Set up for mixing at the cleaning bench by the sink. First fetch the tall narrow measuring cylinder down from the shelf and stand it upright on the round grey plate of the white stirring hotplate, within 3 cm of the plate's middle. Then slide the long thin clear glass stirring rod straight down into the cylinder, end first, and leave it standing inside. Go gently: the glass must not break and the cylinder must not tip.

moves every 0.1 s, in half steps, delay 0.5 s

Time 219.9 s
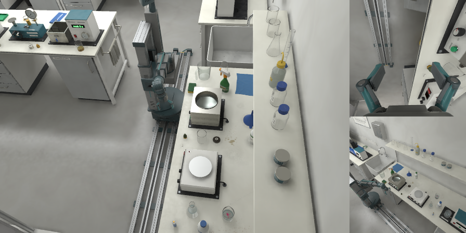C552 R447910585517597481598482495096e437866619

hold
R500498500
R500492500e500492500
R500484500e500484500
R500474500e500474500
R500464500e500464500
R500454500e500454500
R500444500e498444500
R500438500e500438500
R500436500e500436500
R500434500e498434500
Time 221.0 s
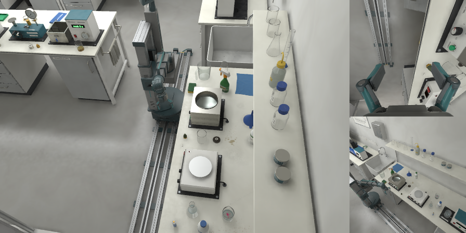C552 R447905585517597481598482495096e437862619

R500438500e500438500
R500442500e500442500
R500446500e500446500
R500448500e500448500
R500450500e500450500
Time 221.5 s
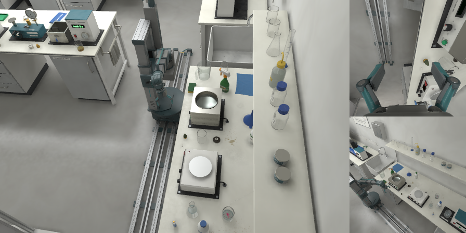C552 R447893585517597481598482495096e437849618

R500452500e500450500
R500448500e500448500
R500444500e500444500
R500440500e500440500
R500444500e500442500
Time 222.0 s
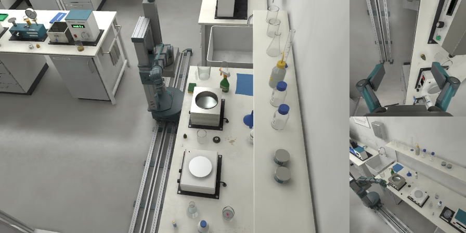C552 R447880585517597481598482495096e437838618

R500444500e500442500
R500442500e500442500
R500440500e500440500
R500440500e500440500
R500442500e500442500
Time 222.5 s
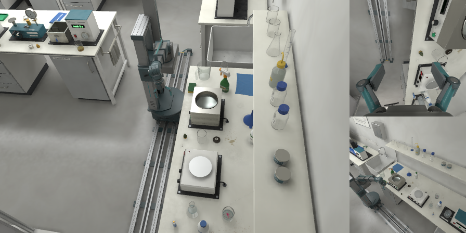C552 R447869585517597481598482495096e437826618

R500440500e500440500
R500442500e500442500
R500444500e500444500
R500448500e500448500
R500450500e500450500
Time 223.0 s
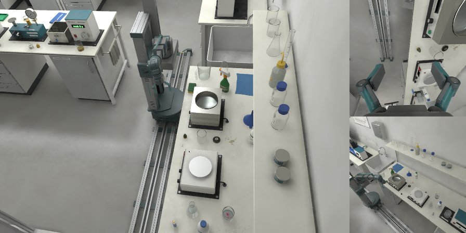C552 R447858585517597481598482495096e437814618

R500450500e500450500
R500450500e500450500
R500448500e500448500
R500446500e500446500
R500448500e500448500
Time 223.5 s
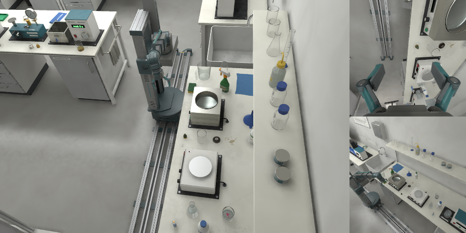C552 R447846585517597481598482495096e437802618

R500454500e500454500
R500462500e498460500
R500472500e498472500
R500482500
hold
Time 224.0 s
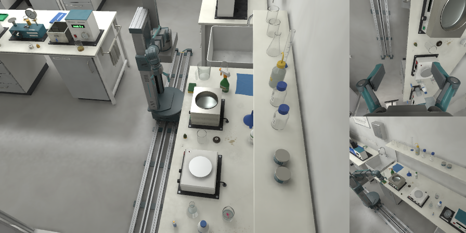C552 R447835585517597481598482495096e437792618

hold
hold
B500498501
B500493503
B500484507
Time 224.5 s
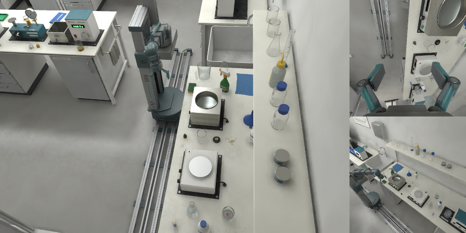C552 R447830585517597481598482495096e437786619

B500474512
B500464516
B499456520
B498449523
B497443526
B496437528
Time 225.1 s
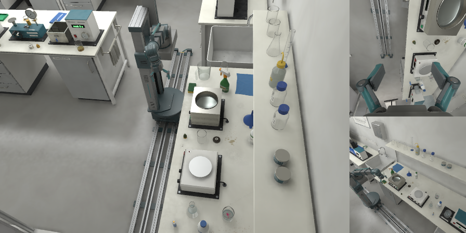C552 R449830580517597481598482497096e439786613

B495433531
B493431532
B490430532
B489429532
B488430532
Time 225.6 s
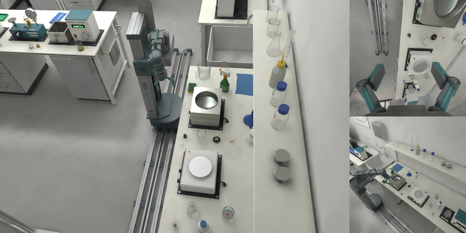C552 R460830556518597482598482505096e447786588

B486433531
B486438529
B486443527
B486449524
B487456521
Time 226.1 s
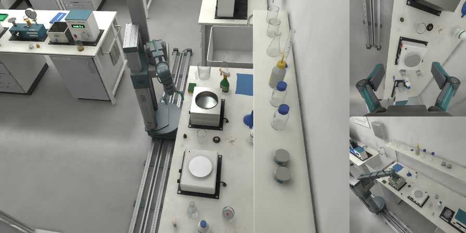C552 R473830528520597485597482515096e458786555

R498498502 B489464517
B491473514
B493481509
B496490505
hold
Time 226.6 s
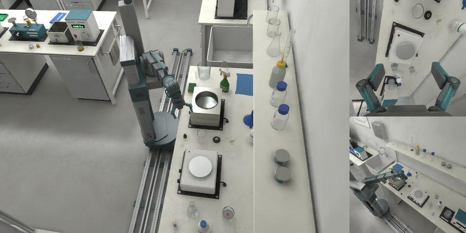C552 R485830503522597487595482525096e466786530

hold
hold
hold
hold
hold
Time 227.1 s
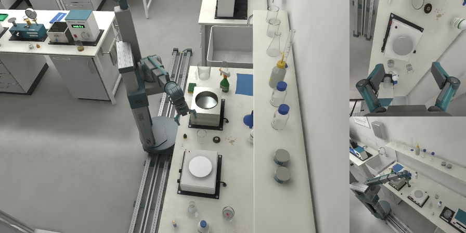C552 R489830495522597488594482529096e468786523

hold
R517490511498506500500
R535478522498514500500
R557462537496526499500
R571450550496536499500
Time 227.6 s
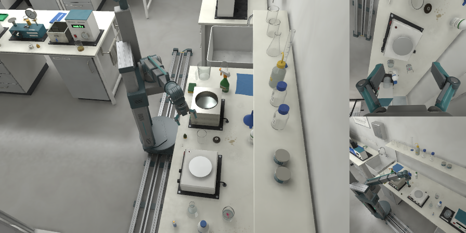C552 R489830495522597488594482529096e468786523

R580442557494542499500
R586440560494546497500
R591436565493546495500
R595434567493546491500
R596432570494544489500
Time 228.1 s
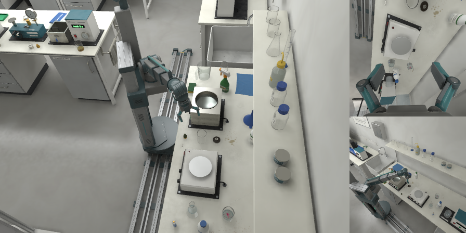C552 R498823501520596482597482514096e476782530

R596430572496544485500
R594432571499544484500
R592432571501544480500
R588434569503542478500
R587434566506540475500
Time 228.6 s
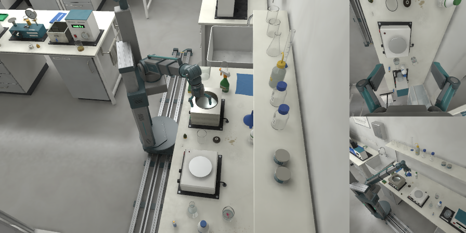C552 R517810515517594472596478483096e493771547

R585438566508538473500
R583438564511538471500
R579440563513536470500
R578442561517534470500
R576444558519532471500
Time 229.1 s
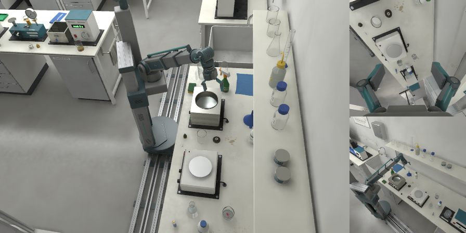C552 R534797528520592467584466457096e509760562

R576444556521532471500
R576446554523530469500
R575448554525530470500
R575448552527528470500
R575448550527528472500
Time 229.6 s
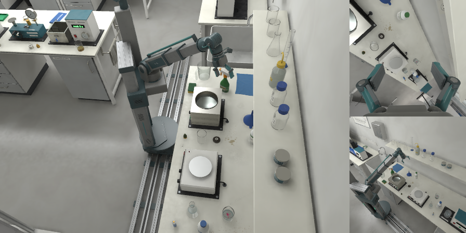C552 R552783543532590470559456432096e518749572

R577448549529526472500
R578450547528528474500
R578452545530528474500
R578452543528528476500
R577454538528530476500
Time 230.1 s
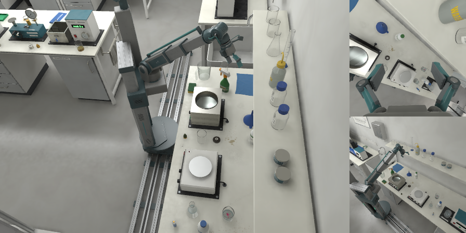C552 R568772554545587478534461415096e526740577

R579454537528532478500
R582456531528534478500
R589456528528534478500
R594460521525532480500
R595462515523528481500
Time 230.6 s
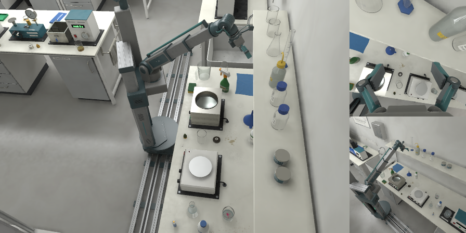C552 R584762563556582485509476403096e536733582

R582472507519520485500
R563480500514514490500
R537490498507508493500
hold
hold
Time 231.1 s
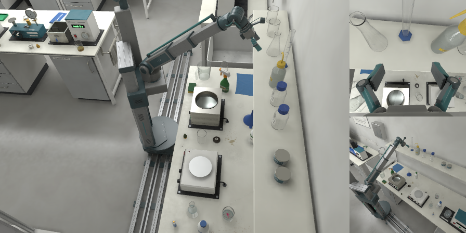C552 R600754568563577485486493401096e548727585

R500500500
hold
hold
R515492496500500500464
R534482491
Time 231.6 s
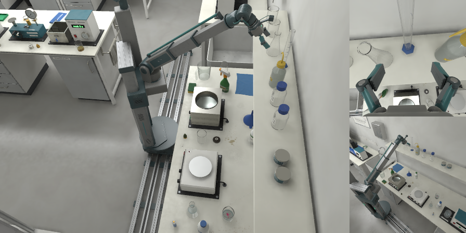C552 R609752568565574486479500402096e555726585

R557476485
R574476481
R582482480
R586486481
R586492481
R582494480
R567496484
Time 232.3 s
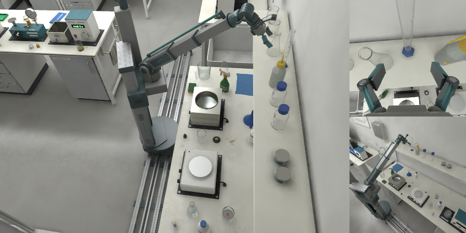C552 R615749566565574486479500402086e562723583

R551498488
R529500494
hold
hold
hold
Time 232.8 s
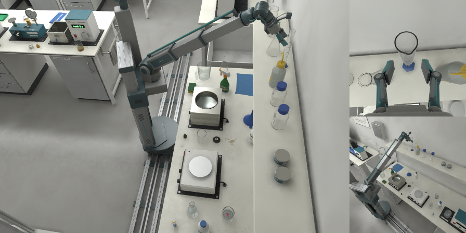C552 R632747562565574486479500402060e578720579

R500500500500500500460
R500500500500500500460
R500500500500500500460
hold
hold
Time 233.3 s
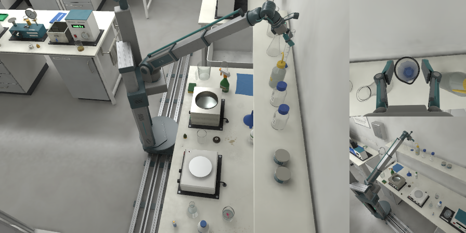C552 R637747561565574486479500402060e582720578

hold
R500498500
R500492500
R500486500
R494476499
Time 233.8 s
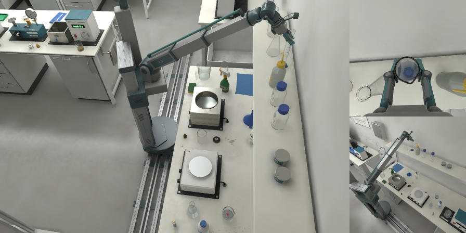C552 R637747561566574486479500402029e582720578

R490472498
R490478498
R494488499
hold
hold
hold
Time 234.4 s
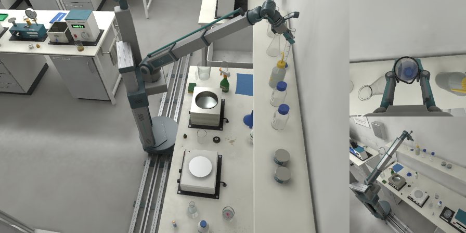C552 R637744561565574486479500402029e582717578

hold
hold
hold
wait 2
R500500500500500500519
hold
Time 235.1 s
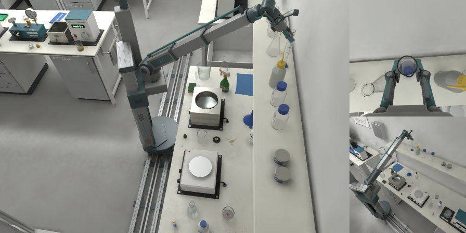C552 R636742561566574486479500402030e581715578

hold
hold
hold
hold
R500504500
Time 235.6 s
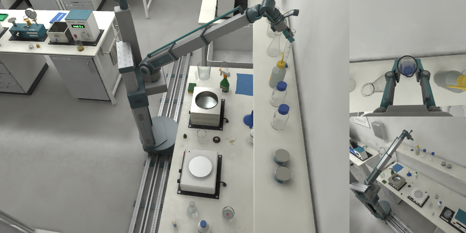C552 R636742561566574486479500402031e581715578

R504512501
R506520501
R508524501
R506522501
R504516501
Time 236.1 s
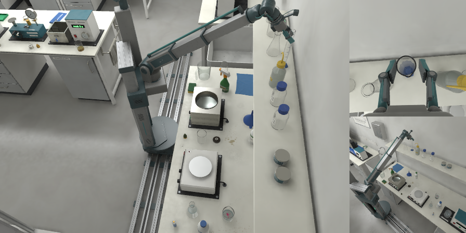C552 R636742561566574486479500402048e581715578

hold
hold
R500500500
hold
R500500500500500500471
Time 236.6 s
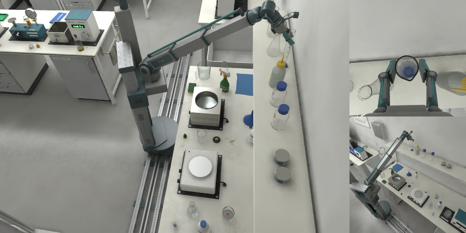C552 R637746561566574486479500402048e582719578

hold
R500500500
hold
hold
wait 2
R500494500
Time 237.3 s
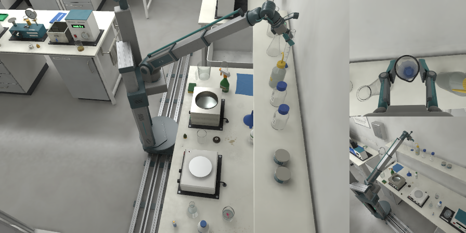C552 R637747561566574486479500402032e582720578

R500488500
R496478499
R492472499
R490474498
hold
hold
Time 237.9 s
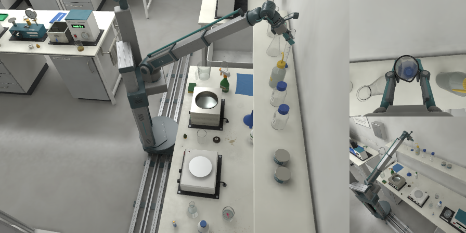C552 R637746561566574486479500402029e582719578

hold
R474498498
R446498496
R408496494
R384496492
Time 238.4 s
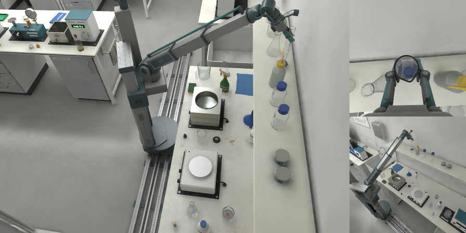C552 R636742561566574486479500402029e581715578

R368498489
R360500488
R356498488
R354498487
R358498490
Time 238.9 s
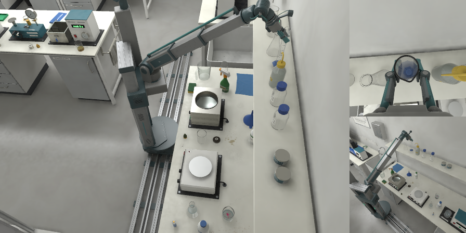C552 R624742560566574486479500402029e570715577

R366500489
R386500492
R412500494
R446500496
hold
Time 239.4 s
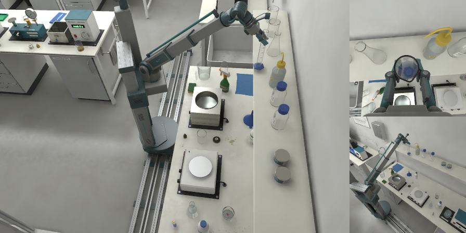C552 R594741557566574486479500402029e542716576

hold
hold
hold
B499498499
B497490496
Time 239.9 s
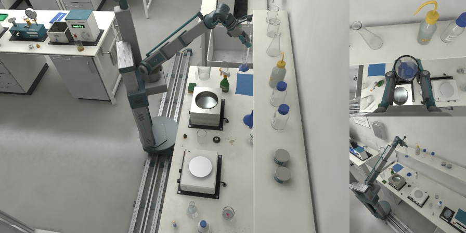C552 R577741556566574486479500402029e526717575

B493478491
B487465487
B484455483
B482447479
B481441477
B481437476
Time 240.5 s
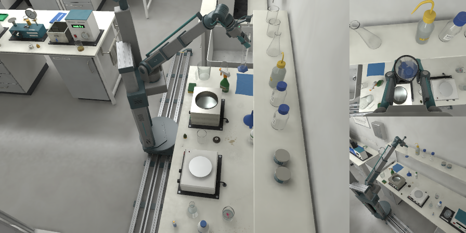C552 R576741551565574484478499403029e525717569

B482436476
B483438476
B485442478
B488448480
B491457484
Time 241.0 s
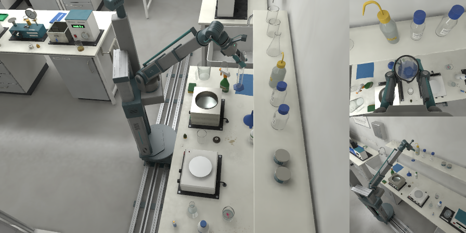C552 R560742503564574480470500405029e513717531

B494468488
B496479492
hold
hold
hold
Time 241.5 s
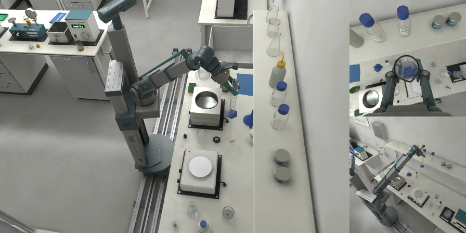C552 R546742463562574475463500407029e500717493

hold
hold
hold
hold
hold
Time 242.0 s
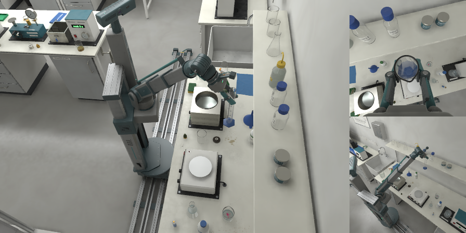C552 R545741459562574474462500408029e498717487

hold
R490520500
R479544503
R465576505
R459598504
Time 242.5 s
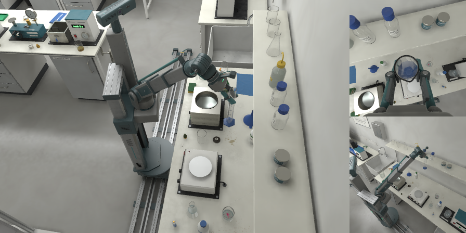C552 R545741459562574474462500408029e498717486

R455616503
R455626503
R455628503
R457630505
R457628503500502500500
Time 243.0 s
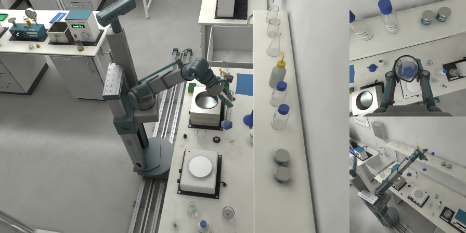C552 R540752459562574474462500408029e493727487

R457630503500506500500
R457630503500512500500
R457630503500516502500
R457630501500522502500
R457630501500526502500
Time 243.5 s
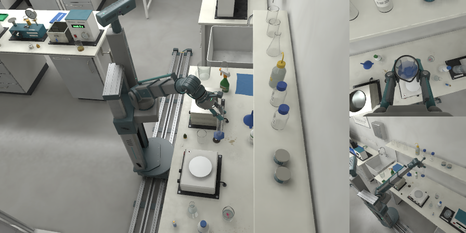C552 R530781460562574474461500408029e484752490

R457630501500530500500
R457628503500532500500
R457630501502532500500
R459630502502532500500
R459630502500532500500
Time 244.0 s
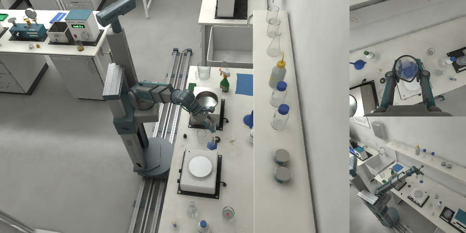C552 R522806460559574467451500413029e477778495

R459630504500530502500
R461630504500528502500
R465628503502524502500
R471616502500518500500
R477600503500512500500
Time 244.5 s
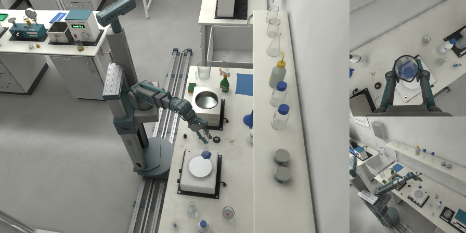C552 R514833460550574455433500426029e472803503

R486574502
R491550503
R498526502
hold
R500502500
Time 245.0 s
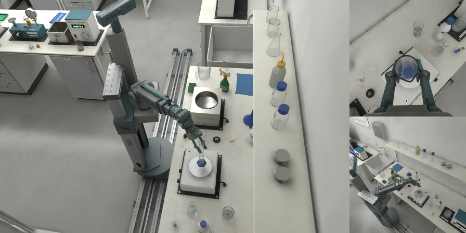C552 R507860460541574447421500438029e469825509

hold
hold
R500502500
R500504500
R500506500502500500500
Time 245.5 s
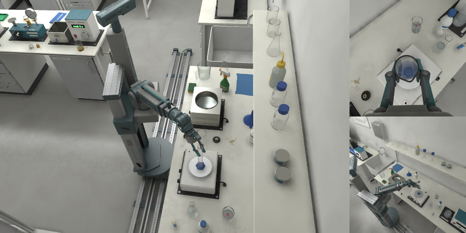C552 R506865460541574447421500439029e468830510

R500508500
R500508502
R500508502
R500506500
R500506500
R500500500
hold
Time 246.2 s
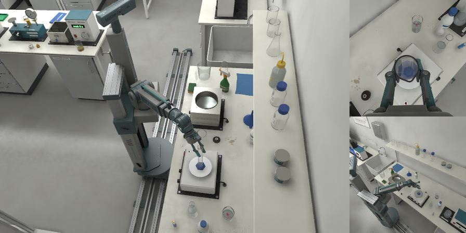C552 R506867460541575447421500439029e468831509

hold
hold
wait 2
R500500500500500500525
hold
hold
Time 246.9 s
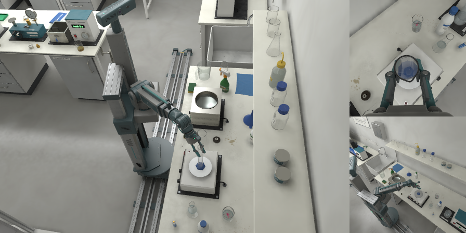C552 R506867461541574447421500439029e468831510

hold
hold
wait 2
R500488500
R500468500
R500438500
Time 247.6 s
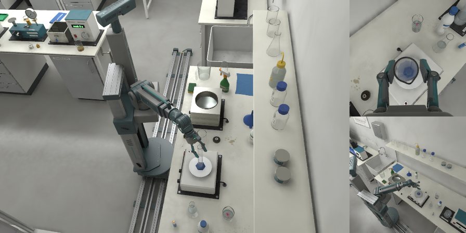C552 R506867461541574447421500439054e468831510

R500410500
R515402496499496504500
R538410490496490510500
R572438481495484519500
R599468473492480527500
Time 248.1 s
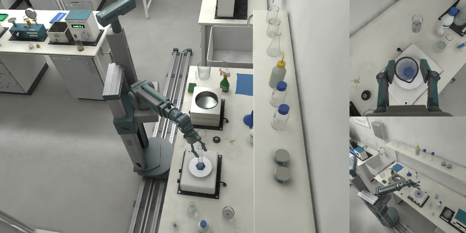C552 R506864461541574447421500439054e468828510

R614494467492480535500
R621510466492482541500
R617522466493484543500
R612532467497486546500
R602548467501486545500
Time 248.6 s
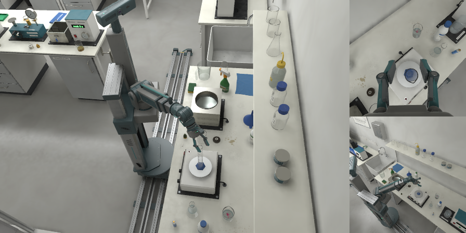C552 R515847458538577448426492433054e479813505

R590562470503486545500
R573580473507486544500
R556596478509484544500
R541606482514484541500
R533614485518482539500
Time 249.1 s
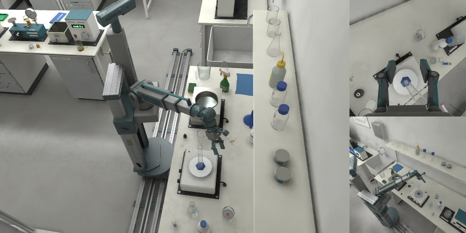C552 R537850452521583448439470427054e511812496

R532618487520480538500
R537620485525478536500
R547620485525476532500
R557618483528474529500
R568614482529474525500
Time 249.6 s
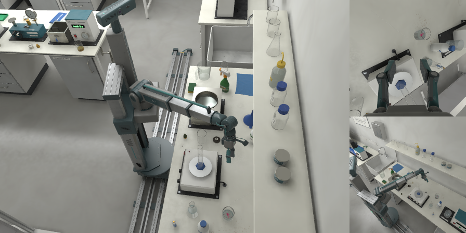C552 R551871447498590456461458418054e534825487

R576610480529472523500
R586604479527470518500
R593600478528468515500
R599594477526466512500
R601590475525466510500
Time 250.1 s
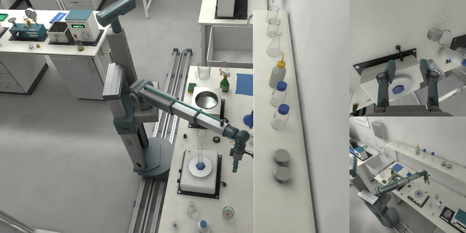C552 R560893444483594469483466407054e552844476

R601582475521464507500
R597576477519460505500
R591570478515460504500
R582566480514460502500
R567556484510466502500
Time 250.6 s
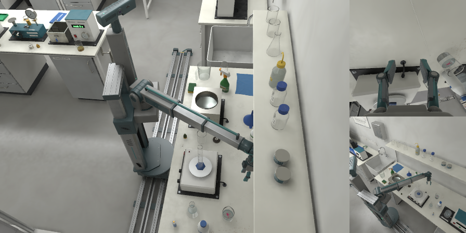C552 R580917439476596484511486402054e574862463

R548548489506474501500
R527534494504484501500
R513518496
hold
hold
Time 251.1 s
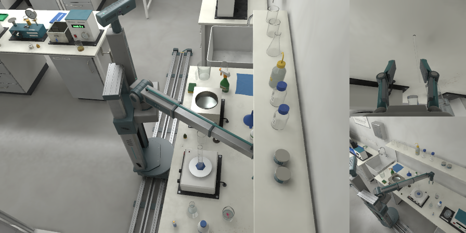C552 R597930435476596489536498407054e592875456

R500500500
hold
R500502500500500500470
R502504498
R504508499498500500500
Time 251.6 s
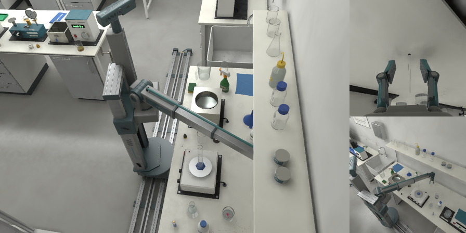C552 R602936434476597489544500410054e596879455

R507512497
R507512497
R507512497
R504512499
R502512500
R500510500
R498508500
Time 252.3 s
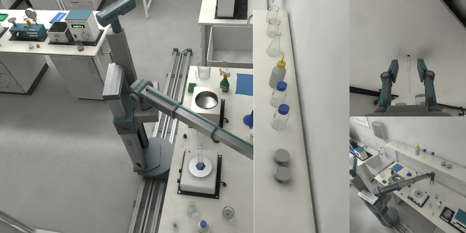C552 R603937434477596488544500410024e596880455

R498508500
R498508500
R500508500
R500500500
hold
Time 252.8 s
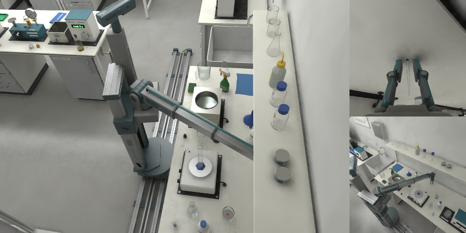C552 R604939433477596488544500410024e597882455

hold
hold
hold
hold
R500500500500500500476
hold
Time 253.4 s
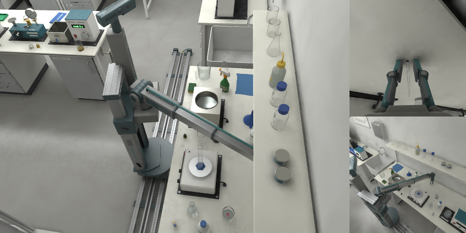C552 R604940433477596488544500410024e597883454

hold
hold
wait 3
R500490500
R500474500
R500458500
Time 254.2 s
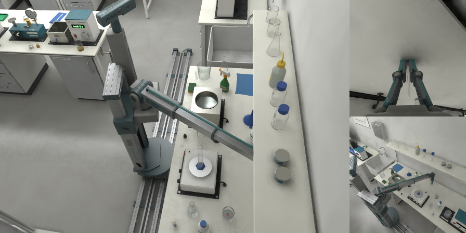C552 R604940433477596488544500410006e597883455

R500448500
R500458500
R500474500
R500490500
hold
hold
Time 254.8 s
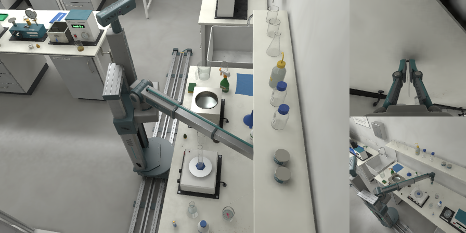C552 R604936433477597488544500410006e597878455

R490480502498500498500
R477458505497500493500
R458428510496496489500
R443408515494494487500
R432394520493492483500
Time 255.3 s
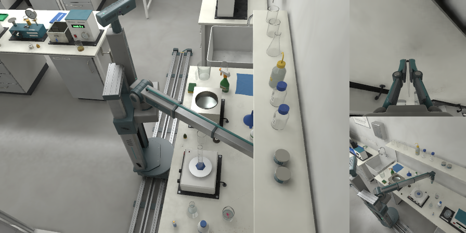C552 R604931433477597488544500410006e597875455

R428386521491492480500
R428380521489490478500
R430378521488490476500
R432378520488490474500
R434376520489490470500
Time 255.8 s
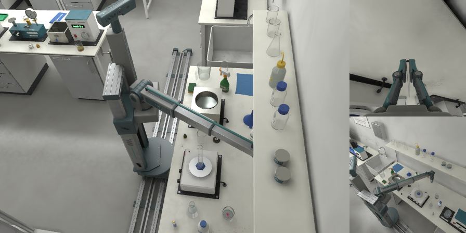C552 R595917435484598484546493412006e584861459

R436374518491494468500
R438372519493498467500
R439372517495504465500
R441372517498506461500
R443370517500508460500
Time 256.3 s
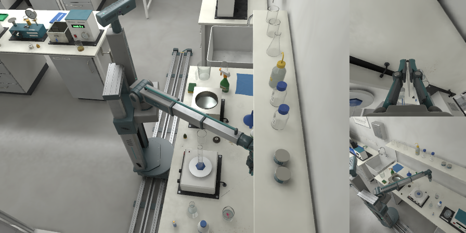C552 R581892440503597476550478416006e559839468

R443370517501508458500
R445370518505510458500
R443370517507510457500
R445370518509510455500
R443370517511510455500
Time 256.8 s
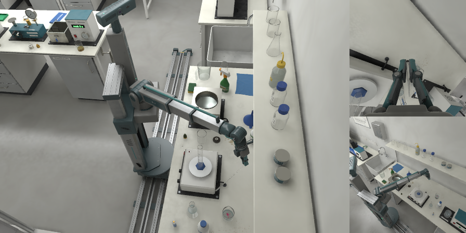C552 R568865443528592473541463416006e534818475

R443370517513510454500
R441370517517508454500
R436372518519508454500
R436372518521508457500
R434374520521508457500
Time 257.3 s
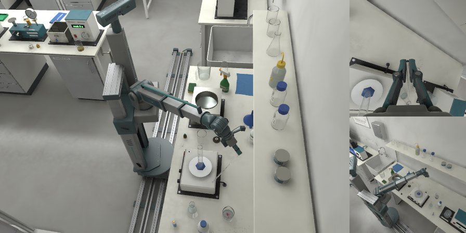C552 R555835447556579475520458411006e510801478

R430376521523506457500
R424380522523506459500
R419384524524504461500
R413392527524504463500
R404400530524504465500
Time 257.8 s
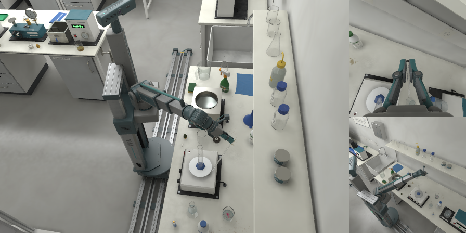C552 R543811450575563480503466406006e487787480

R390422533521504467500
R381446536521504471500
R385486535518504475500
R398518531516504478500
R428540521511504483500
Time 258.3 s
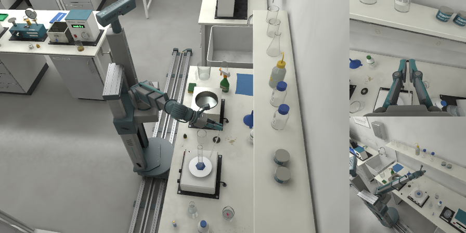C552 R526787455589543486492484402006e465776482

R457544514508502489500
R481532505
hold
hold
hold
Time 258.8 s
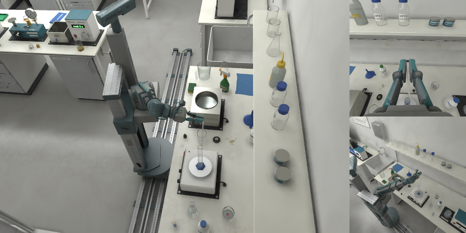C552 R502784462595527487487499401006e443782488

hold
R502510500
R504518501
R504526501
R502530498
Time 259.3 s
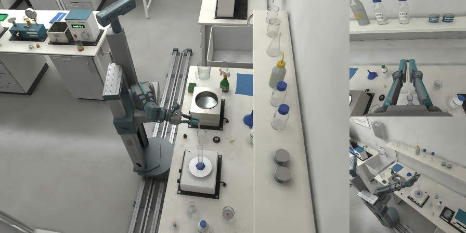C552 R501787463596526488487500401006e440787489

R500534498
R500540500
R500550500
R500562500500502502500
R500574500
R500586500
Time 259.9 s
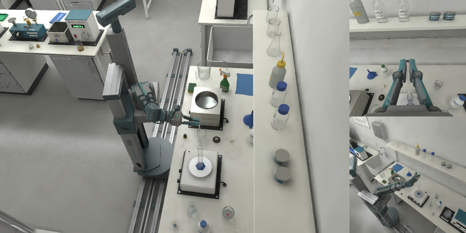C552 R502792462596526488487500401006e440791489

R500592500
R498596500500500500500
R498596500
R498598500
R500596500
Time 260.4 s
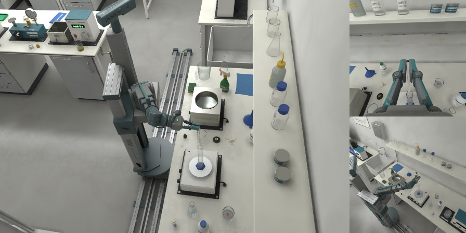C552 R502804462596526487487500401006e440802490

R500596500
R500592500
R500584500
R500572500
R500560500
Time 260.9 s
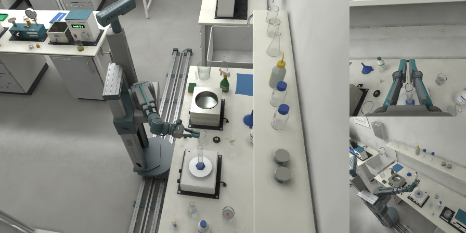C552 R501826462596526487487500401006e440820492

R500548500
R500538500
R500528500
R500520500
R500512500
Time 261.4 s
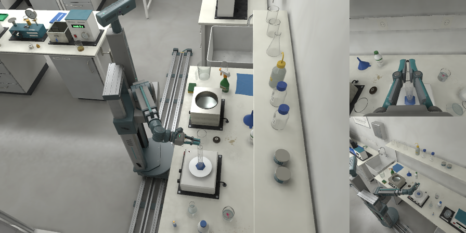C552 R502841462596526487487500401006e439834492

hold
hold
hold
R498500500500500500540
R498500500500500500540
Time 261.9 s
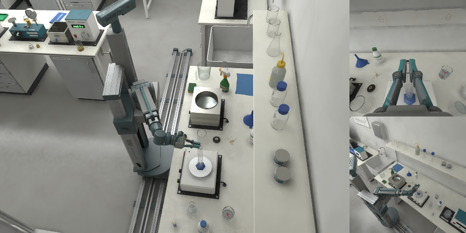C552 R502848462596526487487500401006e439838493

R500500500500500500540
R500500500500500500540
R500500500500500500537
R500500500
hold
hold
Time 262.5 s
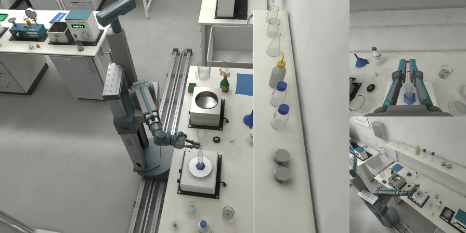C552 R501849462596526487487500401017e439839493

R498490502
R492474501
R481452503
R469432505
R456418507
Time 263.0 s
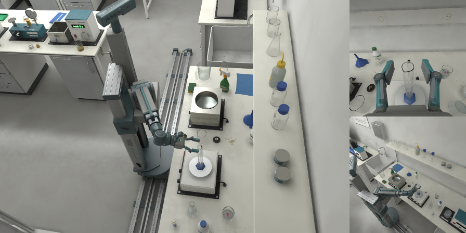C552 R501849462596526487487500401060e439839493

R446408508
R440408509
R440412509
R444426507
R452440507
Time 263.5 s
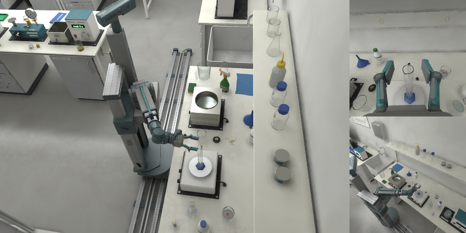C552 R498840463596527487487500401060e436830493

R467458505
hold
hold
hold
R500500500
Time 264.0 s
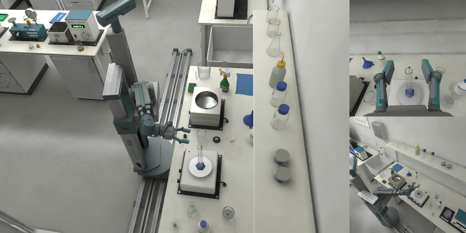C552 R485821465595527487487500401060e426816494

hold
hold
hold
hold
hold
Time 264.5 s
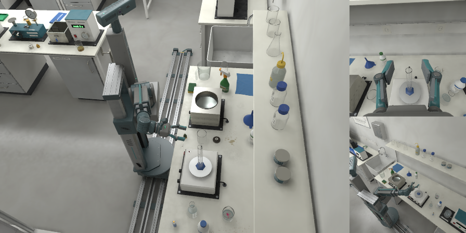C552 R483819465596526487487500401060e424814494

hold
hold
hold
hold
hold
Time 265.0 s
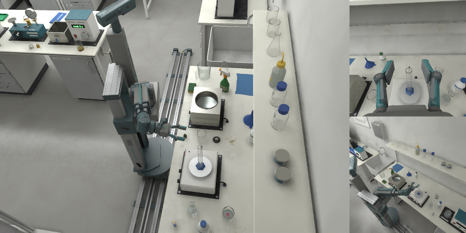C552 R483819465596526487487500401060e424814494

done
